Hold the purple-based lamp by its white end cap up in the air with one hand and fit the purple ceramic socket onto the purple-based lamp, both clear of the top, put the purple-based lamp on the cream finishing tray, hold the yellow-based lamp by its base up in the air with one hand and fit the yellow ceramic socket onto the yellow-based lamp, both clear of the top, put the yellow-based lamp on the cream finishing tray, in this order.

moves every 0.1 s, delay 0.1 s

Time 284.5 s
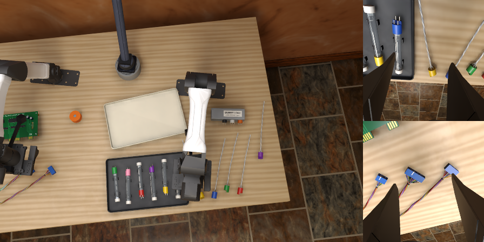C573 R353822324501600503599500490075 L500823310500600503599501490075

hold
R505501493498500501500 L505500500500500501500
R514504483495499501500 L512499499499500502500
R526506470492498502500 L520500499498500503500
R537508461489498502495 L526500499498499504495
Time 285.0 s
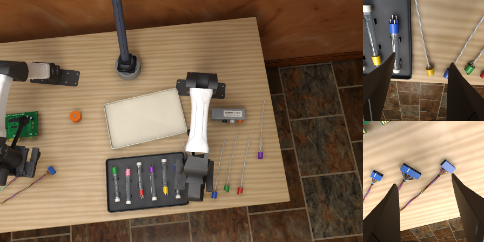C573 R360823316499600495600501491075 L506824309497600502599503490070

R546510456486498501500 L533499501497499505500
R550511457486498500492 L538498501496500506493
R554510458486498499500 L541499502495500506500
R558508460486498498494 L542500503495500506493
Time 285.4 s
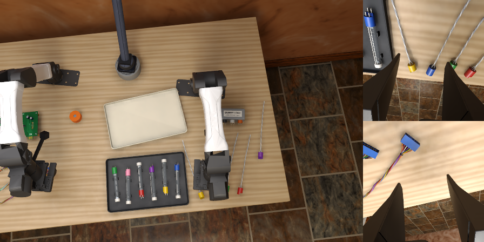C573 R376826302499598479600500494063 L519824309491600499599509490063

R561507464486498497500 L543500506494500506500
R562508470487498496493 L543500508493501505493
R564508475487498495500 L543501509493501504500
R564507478488498495493 L542502510493500504494
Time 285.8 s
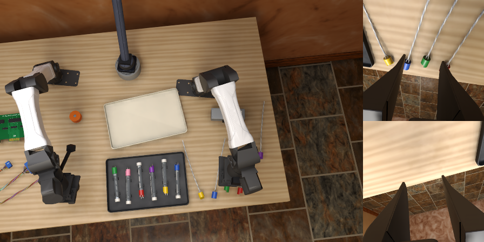C573 R400828289505592461600494497050 L536825311484598492598515489049

R565505482488498494500 L542504511492500503500
R565504485489498493495 L542505513492500503495
R568504490490498492500 L540507515492500502500
R569504493490498491500 L537508516491500501500
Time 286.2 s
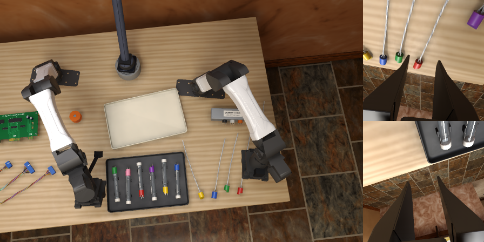C573 R429829283516583447599483502038 L554828316481596481598517488038

R570506498491498491500 L533511518492500501500
R569507502492497491500 L530512518493500500500
R564510505493498492500 L524512515494500499500
R554513507495498493500 L516513512495500500500
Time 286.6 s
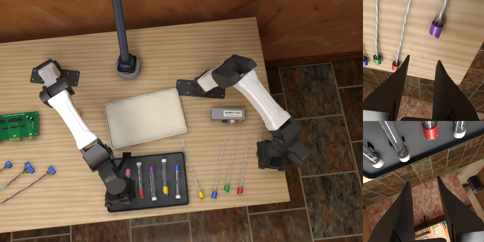C573 R451831283526576440596473507038 L565833321481595474598516487038

R541515505497499495500 L509512509496500500500
R528515502498499497500 L504510505
R516512499 L501506503
hold
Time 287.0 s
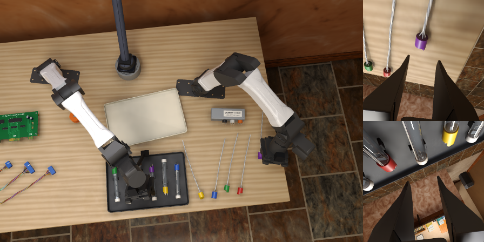C573 R462836285530573438595469510038 L567837324480594472598516486038

hold
hold
R504510497500501499500 L496504499
R505517496501502499494 L491511498500500500495
R505521494501503499500 L490519499501500500500
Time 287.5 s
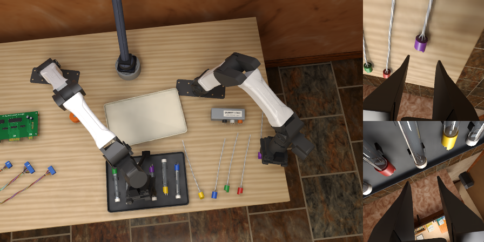C573 R464837285530573439595469509036 L566839324480594472598516486038

R506521493501503499500 L491523499501500500500
R506516494 L494520500501500501500
R505511495500502498500 L496515500
L497510500
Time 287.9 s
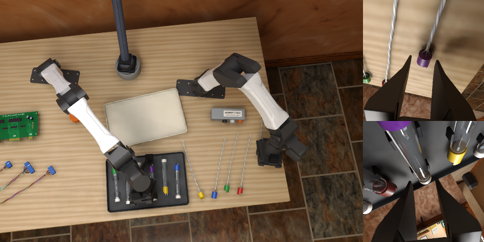C573 R465844283529574439594468506032 L564846323480594472598517486033

R503505498 L497508501
hold
hold
R501509499501500501495 L497506501501500501496
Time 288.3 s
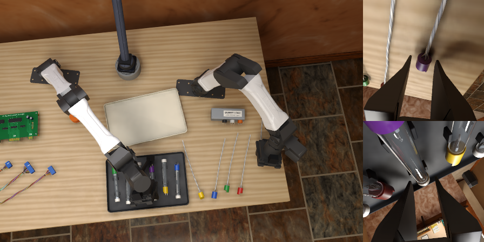C573 R465843283530573438594467506032 L564846324480594473598517486033

R501511499501500501492 L497506500501500501490
R501510499 L497506500
R500508499 L498506500
R501508500500500500476 L498505500501500500477
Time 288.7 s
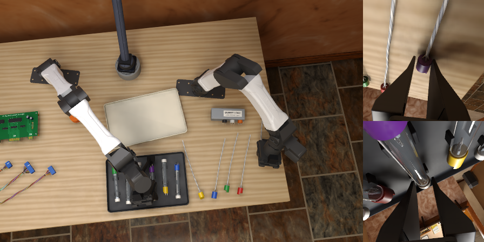C573 R466844282529573439594467506024 L563847324480594473598517487023

R500508499
hold
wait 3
R500493501499500499500 L502494500500500500500
R500477501498500498500 L506482499499499499500
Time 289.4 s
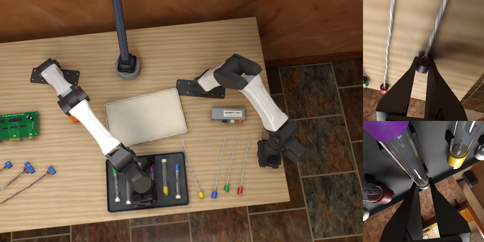C573 R466844282530573438594466506017 L564847324480594473598517487018

R498463502497500497500 L508467497
R501452501496500495500 L510454495
R513449496495503486500 L504441493497500499500
R527454491495506476500 L492434492497500502500
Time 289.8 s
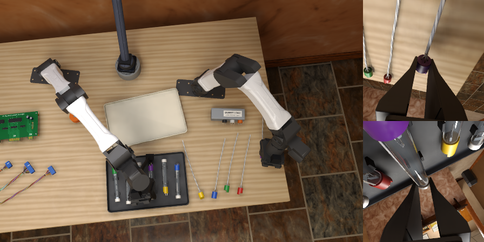C573 R466834282533570436592461505017 L565833322480594473598517487018

R535468487497507470500 L471440495496500508500
R534482486499506470500 L450453496495499515500
R534483488500505470500 L434469499496499522500
R532483489500504469500 L429479500497499525500
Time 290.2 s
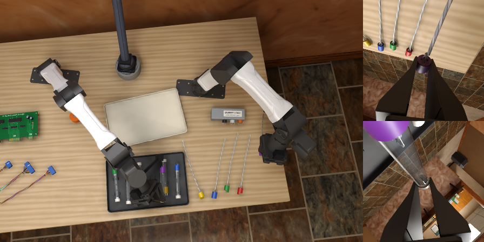C573 R479824277551550430570428500017 L549815321463587469593535487018

R529486493501503470500 L427487504498498526500
R525492497503501471500 L426488506499498527500
R520492499504499472500 L427487509500497528500
R519489505505497472500 L429486512502497529500
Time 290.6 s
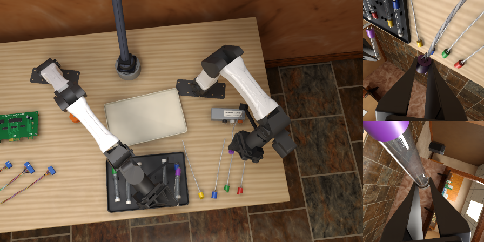C573 R489815274564527428538408499017 L525811322438571467578562489018

R514485510504496472500 L433484514504497530500
R510481513503495472500 L438483513505498530500
R507475518502493475500 L448483509505498527500
R505469521501493479500 L459485504505499522500
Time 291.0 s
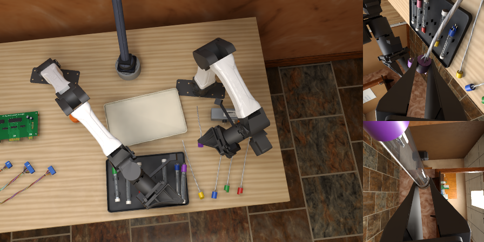C573 R493805278574500433497400497017 L498805328415541468544590498018

R502478521500495486500 L474489497503499514500
R500485519500497491500 L486492492502500509500
R499484513 L493495493
hold
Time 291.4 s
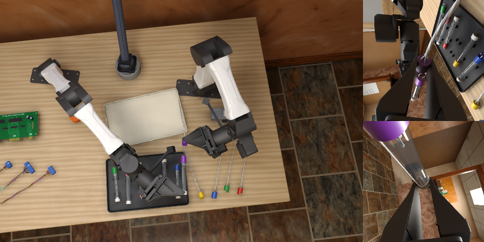C573 R494805284576494436487401494017 L491803326411531468533595502018

hold
hold
hold
R499478504497500496500
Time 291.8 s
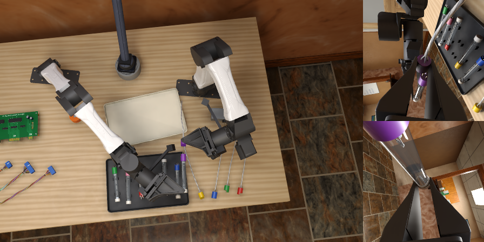C573 R494804284576493436486401494017 L491803326410531468532595502018

hold
hold
hold
hold
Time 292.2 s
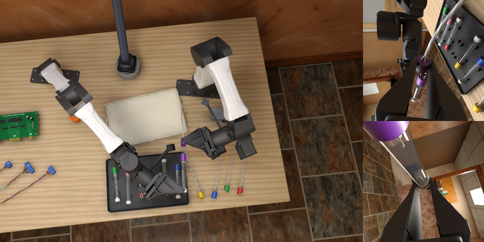C573 R494803284576492436486401495017 L491803326410531468532595502018

hold
R501484504500499496500 L499497498501499502500
R502486504501499496500 L500497497502498502500
R503485505502498495500 L500497496503498502500
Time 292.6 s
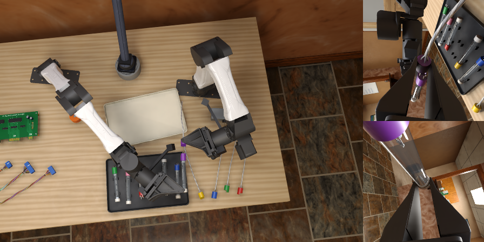C573 R494803284577493436484401493017 L491803325411531468532595504018

R503485506503498494500 L499496496504498503500
R503485506503498494500 L499496495504498503500
R503486506502499495500 L499496495503498502500
R502487505501499496500
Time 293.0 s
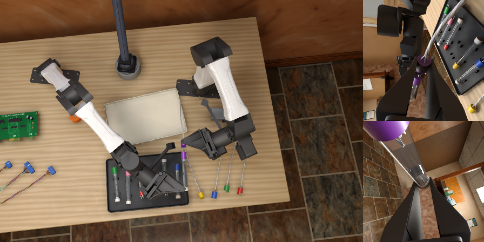C573 R495802286577492437480403487017 L491802324411532467530595511018

hold
L499497499499500501500
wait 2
R502490504498499499500 L499498498
R502491504 L500498497499499501500
R503491505497499500500 L500498496
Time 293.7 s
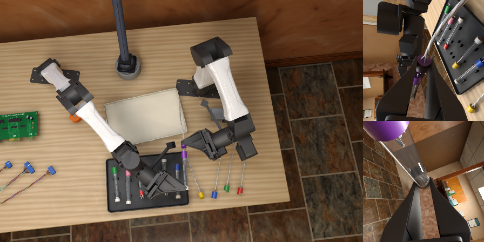C573 R496802286578492437480403487017 L491802324411532466530595511018

R503491506 L500498497499499501500
R505490509497497499500 L501498497498500500500
R507488512497496499500 L500498497497500500500
R506488511498496498500 L501498496
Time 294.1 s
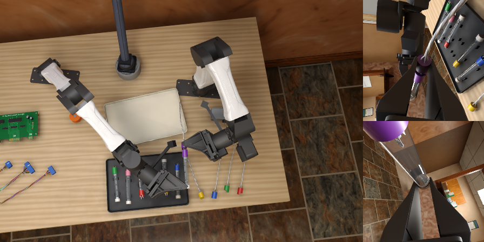C573 R497802287578492439481403488017 L492803323412532465530595510018

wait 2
R512483523497491497500 L502497493495500500500
R519479537496486496500 L504497489492499499500
R525476549495481496500 L506496485489499499500
R530472563494476495500 L508495481486499498500
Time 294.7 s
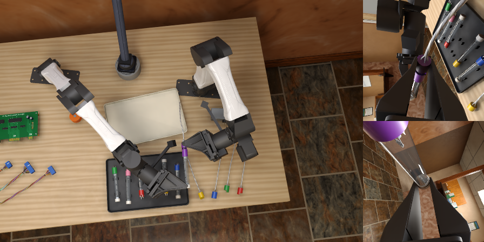C573 R497802288579492440480403488017 L492803322412532465530595511018

R536468577493471494500 L509493478483499499500
R540464589492467493500 L510492475481499499500
R543465596491465494500 L512494473479499497500
R545468602490463495500 L514497471479499494500
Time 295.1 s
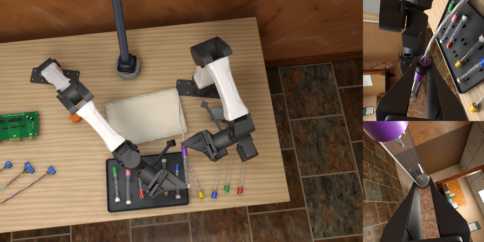C573 R497801289580490441479403487017 L492802322412530464528595510018

R547473606489462497500 L516502470478499490500
R549477609488460499500 L518507469478500487500
R550477614489458499500 L520508467477499486500
R551474620489456498500 L521506464476499486500
R552471627488454497500 L521504462475498487500
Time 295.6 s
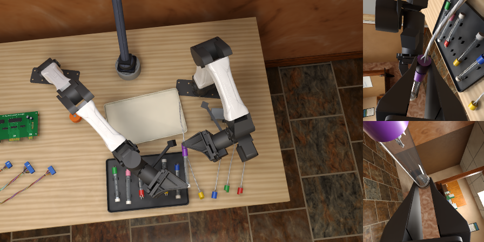C573 R498801290581491442481402489017 L492803322412533465532594509018

R554468637488450496500 L522501460473498488500
R556464649487446494500 L523499456470498488500
R557461661486441494500 L525497453467498488500
R558460671485437493500 L527496451466498488500
R558460679484435494500 L528496448464498487500
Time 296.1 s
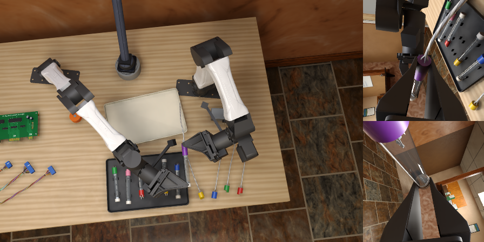C573 R499801291582490443480403488017 L492803322412532464531595509018

R558459680484434494500
R558460680
hold
hold
R500500500500500500500 L500500500500500500500
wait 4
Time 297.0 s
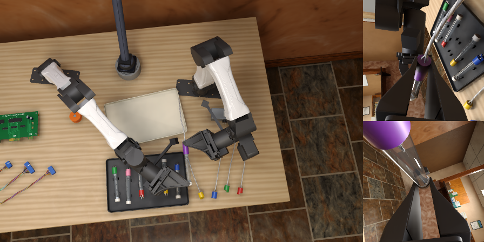C573 R498803290579494438482403486017 L492803323412533465530594512018

R501490505496495498500 L501502495
R493493492498500498500 L499501499499501500500
R487496481499505499500 L496499504502501501500
R486496479499506499500 L497499504503501502500
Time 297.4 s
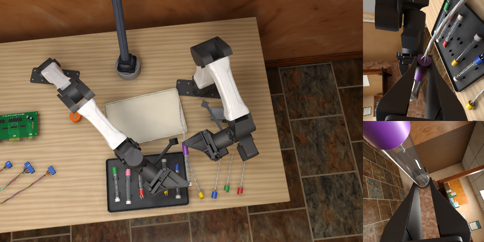C573 R497803288578494438482403486017 L492803323412533466530595512018

hold
L497500504
hold
hold
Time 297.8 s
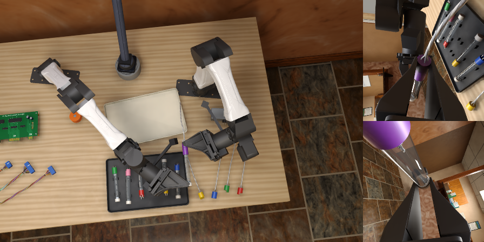C573 R497803288578494438482403487017 L492803323412532466530595512018

hold
R493494492498502498500 L500501501501500500500
R499491502498498498500 L501501498499500499520
R500492503498497498500 L501501498498500499500
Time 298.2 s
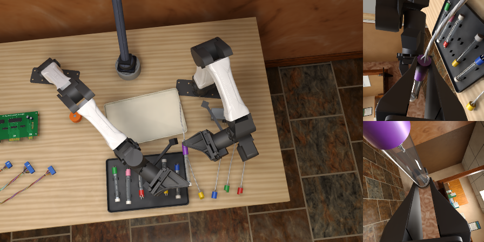C573 R497803289579494439482403487017 L492803323412532466530595511027

L501501498499500499500
hold
L501500499
L505500499
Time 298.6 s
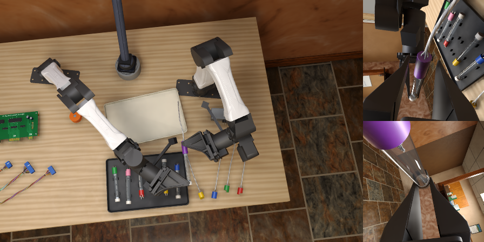C573 R498803289580494440482403486017 L492803323412532465530595511038

L509499498
R498492499498500498500 L518496497500499499500
R498491498497500499500 L526494497500497498500
R498490500494498503500 L533500497499495493500
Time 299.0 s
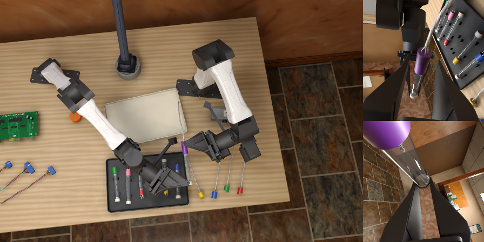C573 R498803289580494440482402487017 L496801322412532465530595511038

R498490502490496508500 L536510497499495488500
R500493507486493515500 L537522498499495483500
R501492512482490519500 L537531498500496480500
R499489516479487519500 L537535497500497478500
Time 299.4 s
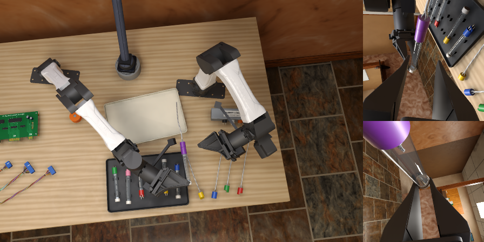C573 R498809292585505448505400500017 L511808321423548458548587511038

R496487517478485518500 L537535495501496477500
R493487519478483517500 L536534494502496478500
R492489522477482517500 L536532493503495478500
R492489528478480516500 L534527489503496478500
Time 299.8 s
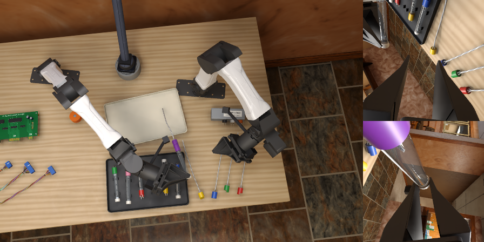C573 R497811299592517464527407526017 L523819319440567456570571512038

R492489531478479515500 L530523484504496478500
R491487532478478513500 L525518481506496479500
R490485535478477511500 L519513475507496479500
R490483538478476510500 L509508467507496479500
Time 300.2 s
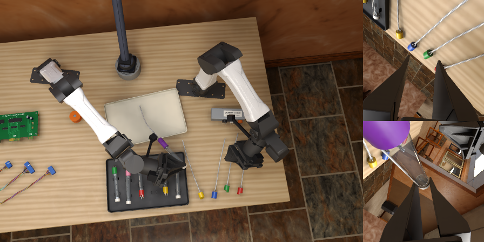C573 R493813312593533487534429562017 L535828312468586460588543521038

R491481541478475509500 L497504462507497480500
R492479544477476509500 L483499464508498483500
R493480548477477510500 L474497467507498485500
R495484553477479512500 L469497471506498487500
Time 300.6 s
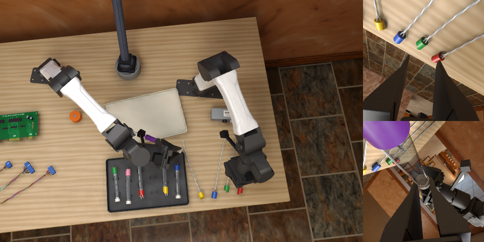C573 R489812329587548505519456588017 L529828299491594468595518527038

R496490555477482515500 L467500474504498489500
R493504554477483517500 L468502475502499490500
R490518546480484516500 L470504478500499491500
R493533529485488510500 L473507481499499492500
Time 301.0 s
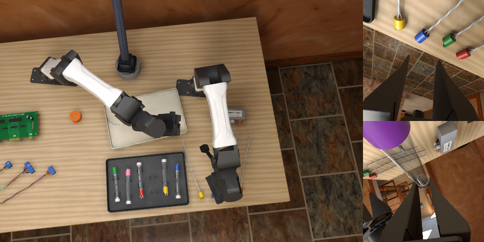C573 R488817349571570508503485599017 L517828290505595470596504528038

R498543514491494505500 L477511485499499494500
R498550502496498502500 L482516489500499495500
R496548499499499502500 L487519493501499496500
R497543500 L491518496
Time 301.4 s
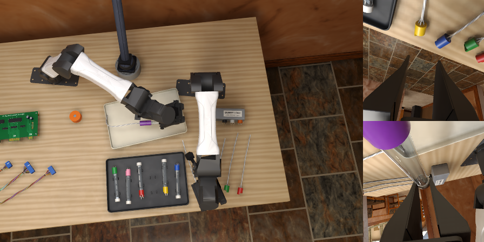C573 R487833353567574507498492600017 L510832287511595470596498529038

R498538501 L494517499
R497532501 L496515501501500499500
R496525500 L498514501
R497517499
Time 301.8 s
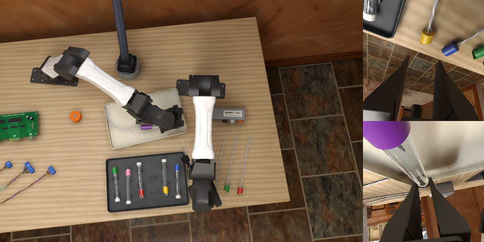C573 R487843353567574507497492600017 L508836286512594469595497530038

hold
R497512501
hold
R496511499500501502515 L499506501
R497506500
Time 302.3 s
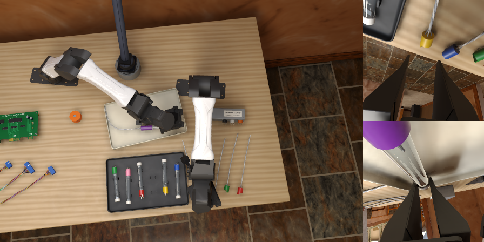C573 R487844353567574507497493600022 L508837286512594470596497529038

R497499500500500502500
R497487496499499499500
R499472490497500496500
R498456489496504496500
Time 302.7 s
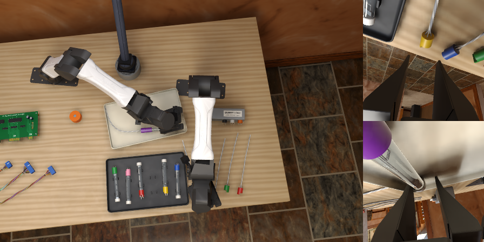C573 R485842352567574507497493600032 L508837286512594470596497529038

R493447486496510498500
R488454482497520499500
R483469479497528499503
R478482479498531499500
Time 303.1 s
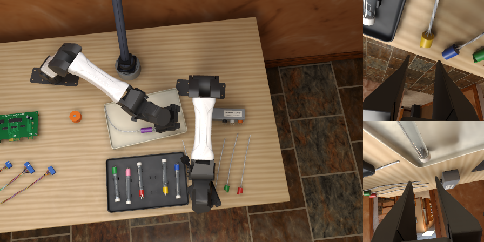C573 R481828346566574488521497598032 L508837286512594470596497529038

R475489480498532499500
R476491478499532498500
R478489477499532496500
R483485472499531493500
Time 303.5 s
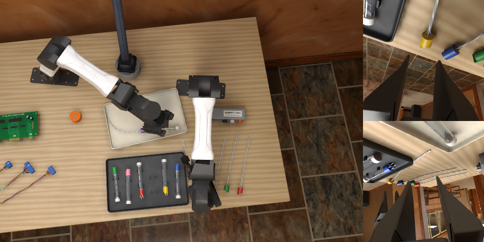C573 R473826339557573464556497583035 L508837286512594470596497529038

R488482467499531491500
R492484460501531491503
R496485453503531491500
R502488442505529490500
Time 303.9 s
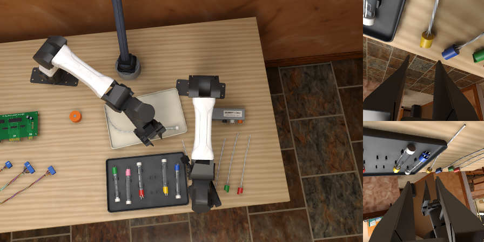C573 R468821324542569441587488549038 L508837286512594470596497529038

R504495434507527489500
R502507433509524490500
R501519437510521491500
R500532449509517493500
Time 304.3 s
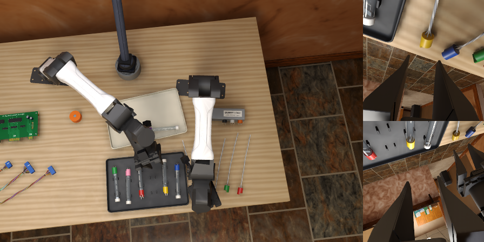C573 R470820298533568435594470516038 L508837286512594470596497529038

R501538463506512496500
R505534479503507498500
R511524491
R510514497500501499500
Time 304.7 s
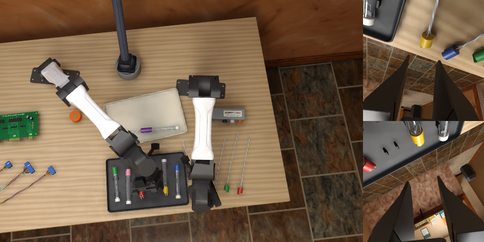C573 R471830289529570435594465505038 L508837286512594470596497529038

hold
hold
R503509501501501500500 L499509502
R505515503502501501496 L499514503502499499497
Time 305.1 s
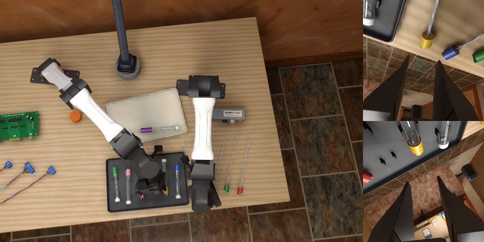C573 R472832289529570435594465504038 L508837286512594470596497529038

R506522505503501502500 L499520504
R506526507503501503493 L499523503502499499500
R504526507503501502500 L499522503
R504522506503501502500 L499520502
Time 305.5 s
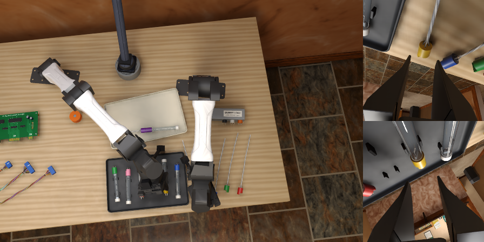C573 R474839291527573437594467502032 L508844287513595471595496530035

R503519504 L499516501
R502517504502501502500 L499513501
R501513503 L499510501501500500497
hold
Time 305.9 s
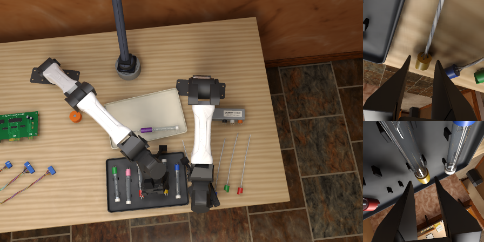C573 R475842292526574438594467501031 L508847287513595471595496531035

L498506502501500500497
hold
hold
L499505501
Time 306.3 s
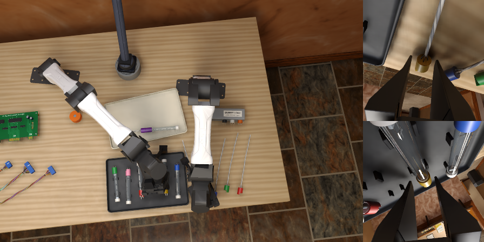C573 R475843292526574438595467501031 L508848287513595471595496531032

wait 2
R502510501501501501496 L498506501501500500497
R502512501501501501492 L498507502
R502511501 L499507502501500500495
R502510501
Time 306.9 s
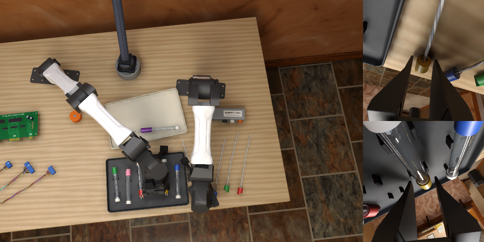C573 R476844292526574438595467500031 L508848287513595472595496531024

R501511501
R500511501501500501500
R500510502501500501477 L498506502501500500476
hold
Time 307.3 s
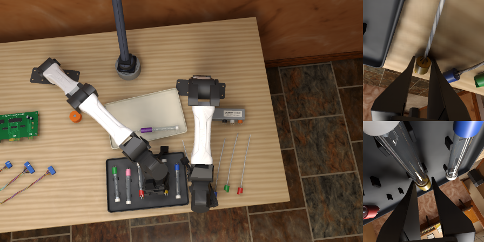C573 R476844291526574438594467500018 L508848287513595472595496531018

hold
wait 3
L498493499500500500500
R500509502 L498480497499500500500
R500500502500500500500 L497464494
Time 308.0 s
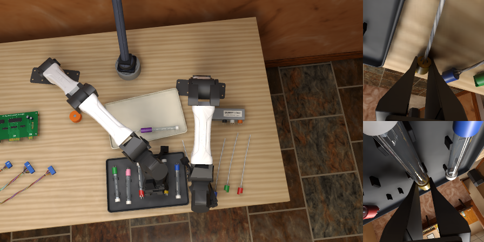C573 R476844291526574438594467500017 L508845288513595473595495530018

R499490503 L497450491497500500500
R498485505 L496436488495502500500
R496480507 L495431487494506499500
R493470508 L489444480490515497500
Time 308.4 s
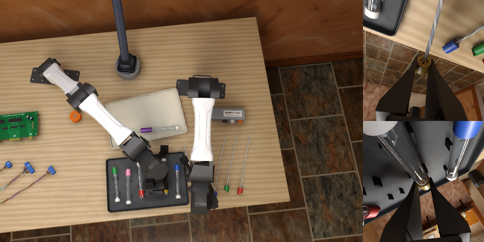C573 R475842293526575439595468500017 L507824283513594468597496526018

R489461508 L482467472486523495500
R483456510501496499500 L478491469486528494500
R477458513504492498500 L476504467485529493500
R473465515508487497500 L475510471485528492500
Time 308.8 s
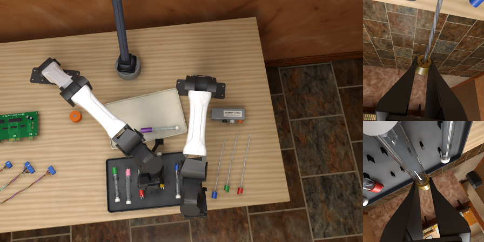C573 R470830296530575441594466504017 L500821272506586450599491495018

R470472516509484496500 L473509474484528490500
R472475518509482495500 L473503480484528490500
R475476521509481494500 L473498486484529491500
R477474522507481492500 L474492493485529490500
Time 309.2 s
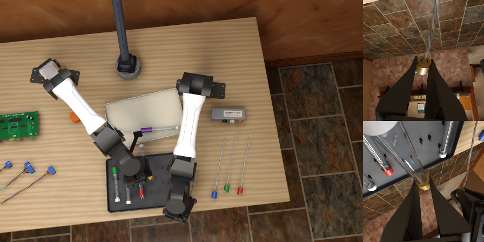C573 R459821304549579463587457523017 L489826264492574433587472459018

R477472523506481490500 L475488499486530490500
R477470523505482489500 L476485506487530490500
R478469522505482488500 L477483511487530489500
R479470522504483487500 L478481516487530489500
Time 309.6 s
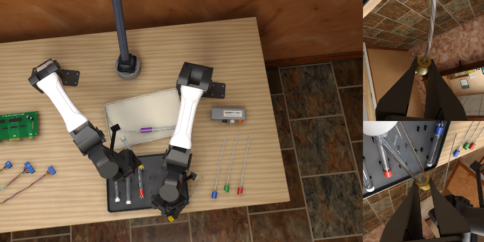C573 R451812313567573483572443540017 L481822267474565428559452435018

R482472521503485486500 L479480519487529490500
R485474520502487487500 L480478524487529490500
R488476516501488488500 L481476529487529490500
R491477511500491489500 L480478534488530490500
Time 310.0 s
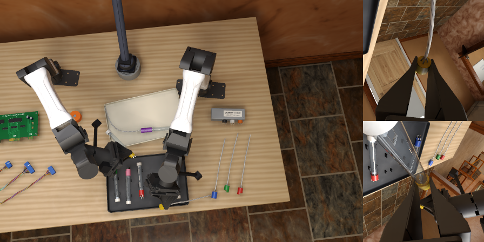C573 R446804319579561497554432549017 L474815277454558433524435428018

R495479507499493491500 L480482538489529491500
R501487505500495494500 L479485541488529491500
R505495504501496497500 L478486543486529492500
R505496500 L476485544484529493500
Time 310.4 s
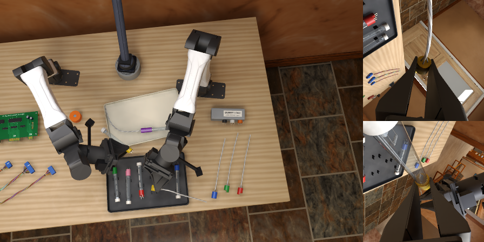C573 R447801321583556502547428552017 L468809290439554442493423436018

L475485545482527494500
L475488543484523495500
L476493539487518496500
L480496528492511498500
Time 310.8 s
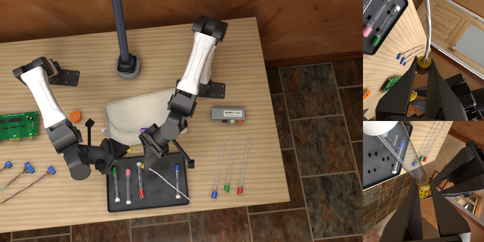C573 R447800320583556502547429552017 L459804306425547453471413460018

L486499518496506499500
L493499508
L497499504
L499498502498500500500
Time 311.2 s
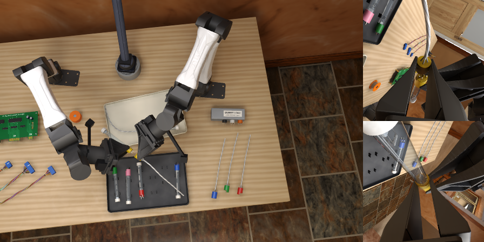C573 R447800320583556502547429552017 L455804311423546455468412463018

L499498501
hold
hold
hold
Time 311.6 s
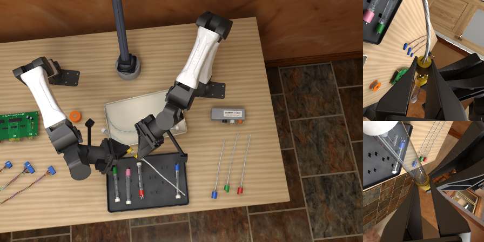C573 R447800320583556502547429552017 L455804311424546455468412464018

hold
hold
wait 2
R502500502502499499500 L497496503498501501500
R503497504504500498500 L494493505498502501500
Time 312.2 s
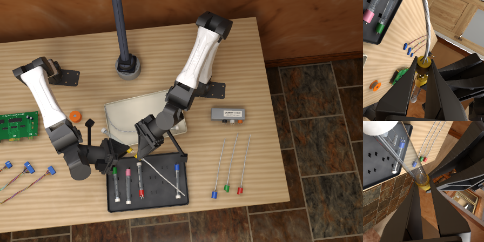C573 R447800320583555502546428552017 L455804311423546455468412464018

R504496505506500498500 L493491506498502502500
R503496504505501498500 L493492506498502502500
R504497501502500498500 L493493506499503502500
R504497498500500497500 L492495507500504502500
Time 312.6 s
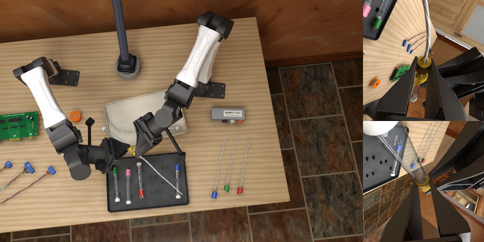C573 R448799321584554504546425548017 L453802313422545457469411466018

R503498498499500498500 L493497506
R504498499499499498500
hold
hold
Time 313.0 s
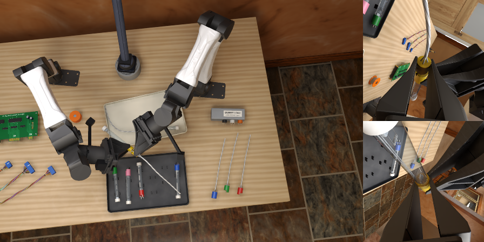C573 R448799321584553504545425548017 L453802314421544457469412465018

L493496505498505501500
L493495505496506500500
L493496506496506499500
R505496497 L493495506496506499500
R505496497498499497500 L492495506497506500500
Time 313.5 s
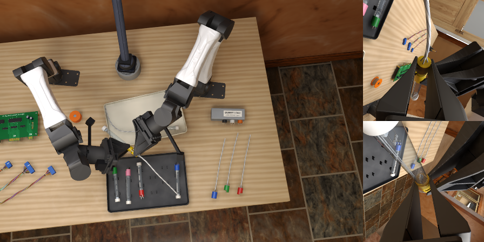C573 R448799321584554504546425548017 L452802313421544458466411471018

R505496496497499497500 L492496508499506501500
R507495494496499497500 L490497510500507502500
R508495493495499496500 L487497512501508503500
R508494492494500496500 L487497513
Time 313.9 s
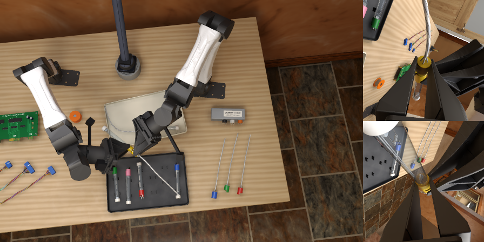C573 R448799321584554504546425548017 L452802314421544458465411472018

L487497513501508503500
hold
hold
hold
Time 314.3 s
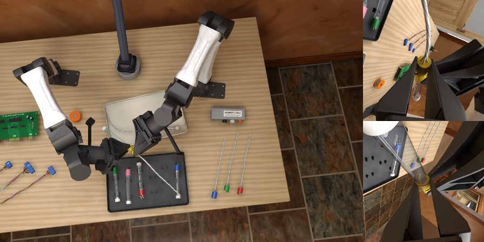C573 R448799321584553504546425548017 L452802314421544458465411472018

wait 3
R512495485488500496500 L478499523504514505500
R517495477482500495500 L469500534507520506500
R521494471478500495500 L463502543510525508500
R524491465474501494500 L457502551511529509500
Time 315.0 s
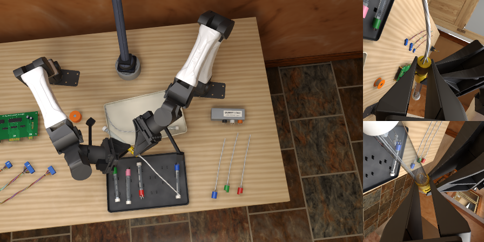C573 R449799321584555503546427551017 L452803314421546459464411471018

R524487461475502491500 L453499555511531511500
R523482459476502488500 L450495557510533513500
R522476457477503486500 L447490559508536514500
R521471456478503484500 L446485561506538515500
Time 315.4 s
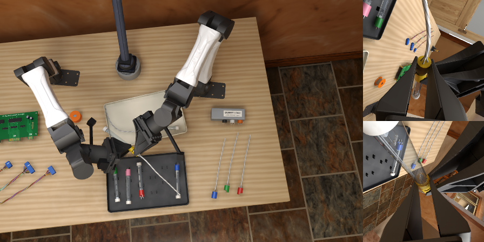C573 R449799321584554503545427550017 L452802315420545460465411471018

R522470455477503483500 L444484564506539516500
R524468454475503483500 L443484567507541516500
R527470452471503484500 L441487573509543516500
R530471449467503485500 L439489580511546516500
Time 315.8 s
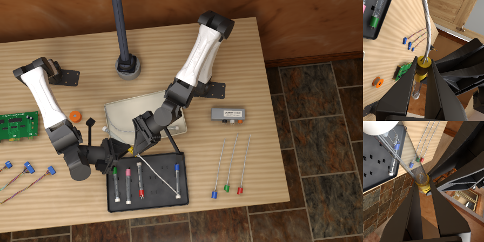C573 R449798320585552503544425549017 L451801315419544460466410472018

R532470444463503484500 L436491587513549517500
R535468440460504484500 L434491595516552518500
R537465437457504483500 L431490602517556519500
R537463435457504482500 L431490603517556520500
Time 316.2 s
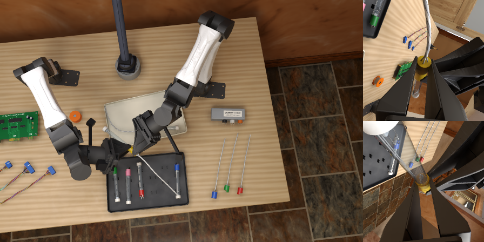C573 R449798320585553502545426550017 L451801315419544461465411472018

R534468441461504484500 L436491592515551518500
R530473448466503486500 L441492580513545515500
R529475449467503486500 L442493578512544515500
L441493578
L441493578
hold
R529476450468503487500 L443493576512543514500
R524481457472502489500 L449494564510537512500
R519486465478502491500 L458495550508530510500
R514490474484501493500 L467496538505523507500
R509495482489501496500 L478497525503515505500
R504498491495500498500 L489498513501508502500
R500500501501500500500 L500498501499501499500
R495502511506500502500 L513497491497494497500
R491503518511499504500 L523497483495488495500
R491503520512499504500 L523496483495488495500
L523496483
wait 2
R496502512507500502500 L511497492496494497500
R499500506503500500500 L502497499498500499520
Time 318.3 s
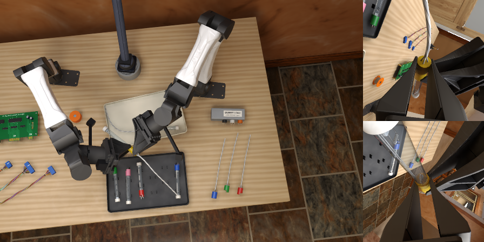C573 R448799321585553504545425549017 L453802313421544457466411471018

R498500503502500500500 L500497500498501499500
hold
R499499505 L502497498
L503497499
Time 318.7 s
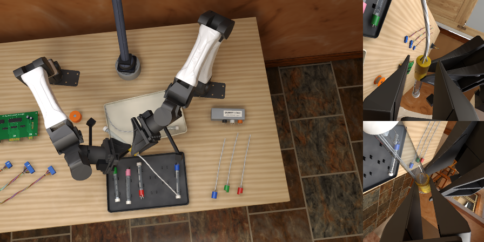C573 R448799321585553504545425549017 L452802314420544459465411472038

L508495504500498500500
L516493512501498500500
L527485519503495500500
R499499505 L537482519505492502500
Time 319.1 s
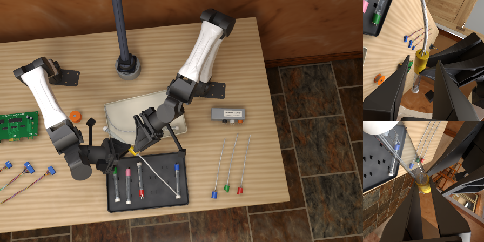C573 R448799321585553504545425549017 L459798319422545456466411469038

R502499510497498502500 L546491503510485504500
R505500517493496503500 L551503482514478507506
R510501527489493504500 L552511469516474509500
R513502535486490505500 L552512467516473509506
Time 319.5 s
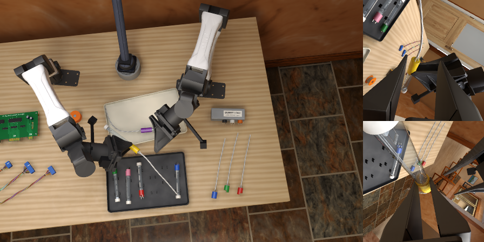C573 R450801326582557504546431556017 L477799313432548444483416448044

R514503540483488506500 L545512473517474510500
R513505542481487507500 L536513480519475510505
R510508542480487507500 L529514484521476510500
R507511542479486507500 L524513486521476510505
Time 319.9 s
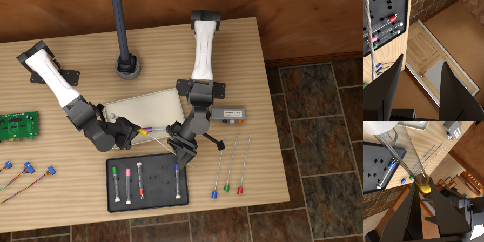C573 R456805342574567504541450577017 L491805304446556437514433427055

R503512541479486506500 L521511488521475510500
R500512540480486506500 L518509491521475510506
R498514538480486505500 L515507493520475510500
R496517535480486504500 L512507494519474509505
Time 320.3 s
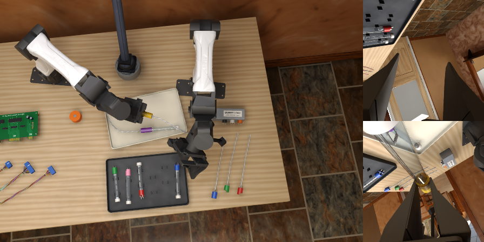C573 R457812358566575499528476593017 L498809300459568439547459422066

R495524530482487504500 L508507495519474508500
R495530525484489503500 L505506495519474507504
R497536515490493502500 L502505496518474506500
R498538507 L499504497518474506500
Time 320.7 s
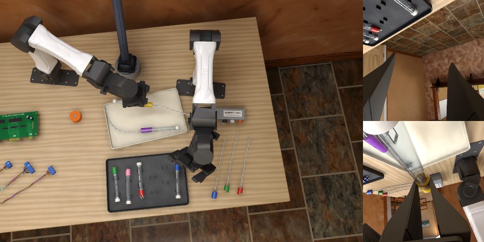C573 R455825368561579494515496599017 L500811298473580446576484437075

R500534502498498499500 L498503498516474504500
R501532500 L499502498515475503500
R500531500 L498502498513477502500
R498529501500500501500 L498501498511479501500
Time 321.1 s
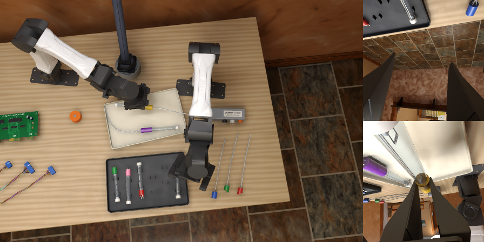C573 R455837369563578493514498599017 L500812298485589456594498465075

R498524501 L497501498508483500500
R498519500 L497501498506486500500
R499514499 L497501498505489500500
R500511500 L497501498504491499500
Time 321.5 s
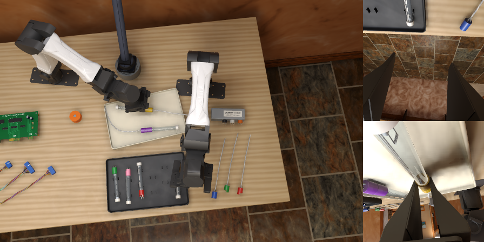C573 R454844369562578493514498599017 L499812297493592462599501485075

hold
hold
L499500500501499500500
hold
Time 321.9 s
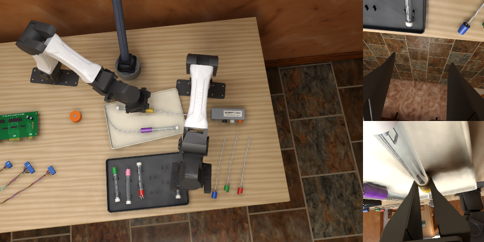C573 R455844369563578493514498599017 L499813297496593464599500489075

hold
R498504500500500501515
R499500500
R500491501
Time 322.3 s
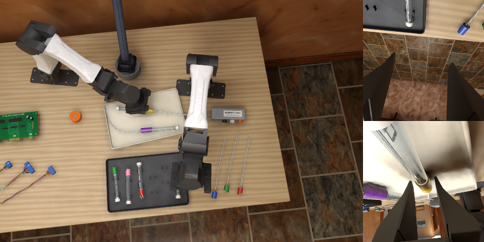C573 R454844370562578493514498599032 L499812297496593464599501489075

R500479500500501500511
R498462494500503499500 L500501499
R494450487500506498515
R482448478500511499500
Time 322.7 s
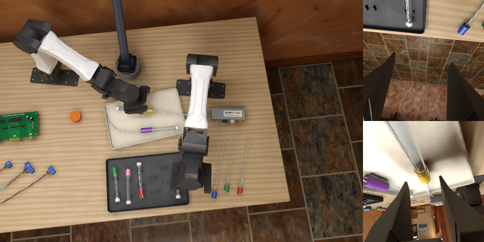C573 R452832367561579491519496598058 L499813297496593464599501489075

R468455471501517501514
R457463469503520502500
R453467471503521502503
R455470475503520502500
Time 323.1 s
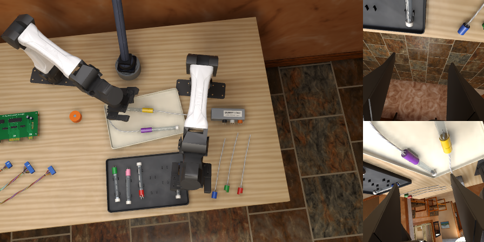C573 R435819356554582479543494590075 L499813297496593464599501489075

R461474482502517501500
R469479487502513501500
R476484491501510500500
R487489494500506500500
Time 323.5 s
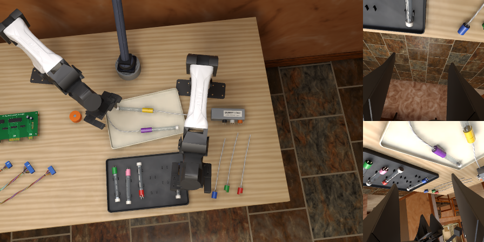C573 R424814352549583474556492582075 L499813297496593464599501489075

hold
R498495499
hold
hold
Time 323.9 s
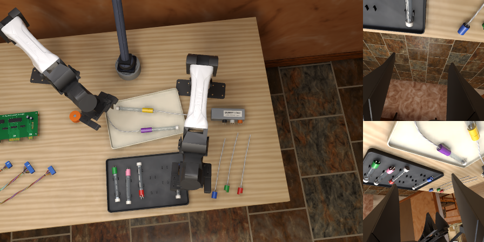C573 R423813351549583474557492582075 L499813297496593464599501489075

hold
hold
hold
hold
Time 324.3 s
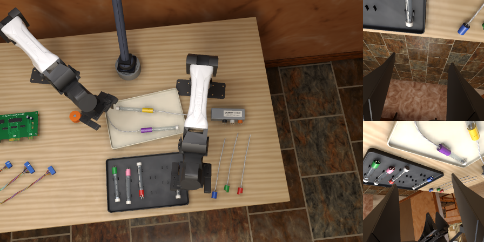C573 R423813351549583474557492582075 L499812297496593464599501489075

hold
hold
hold
hold
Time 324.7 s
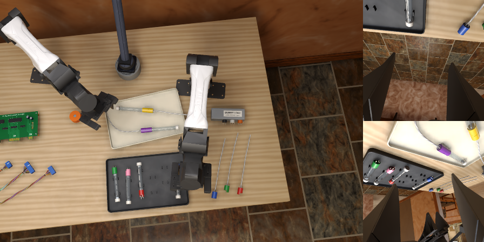C573 R423813351549583474557492582075 L499812297496593464599501489075

done
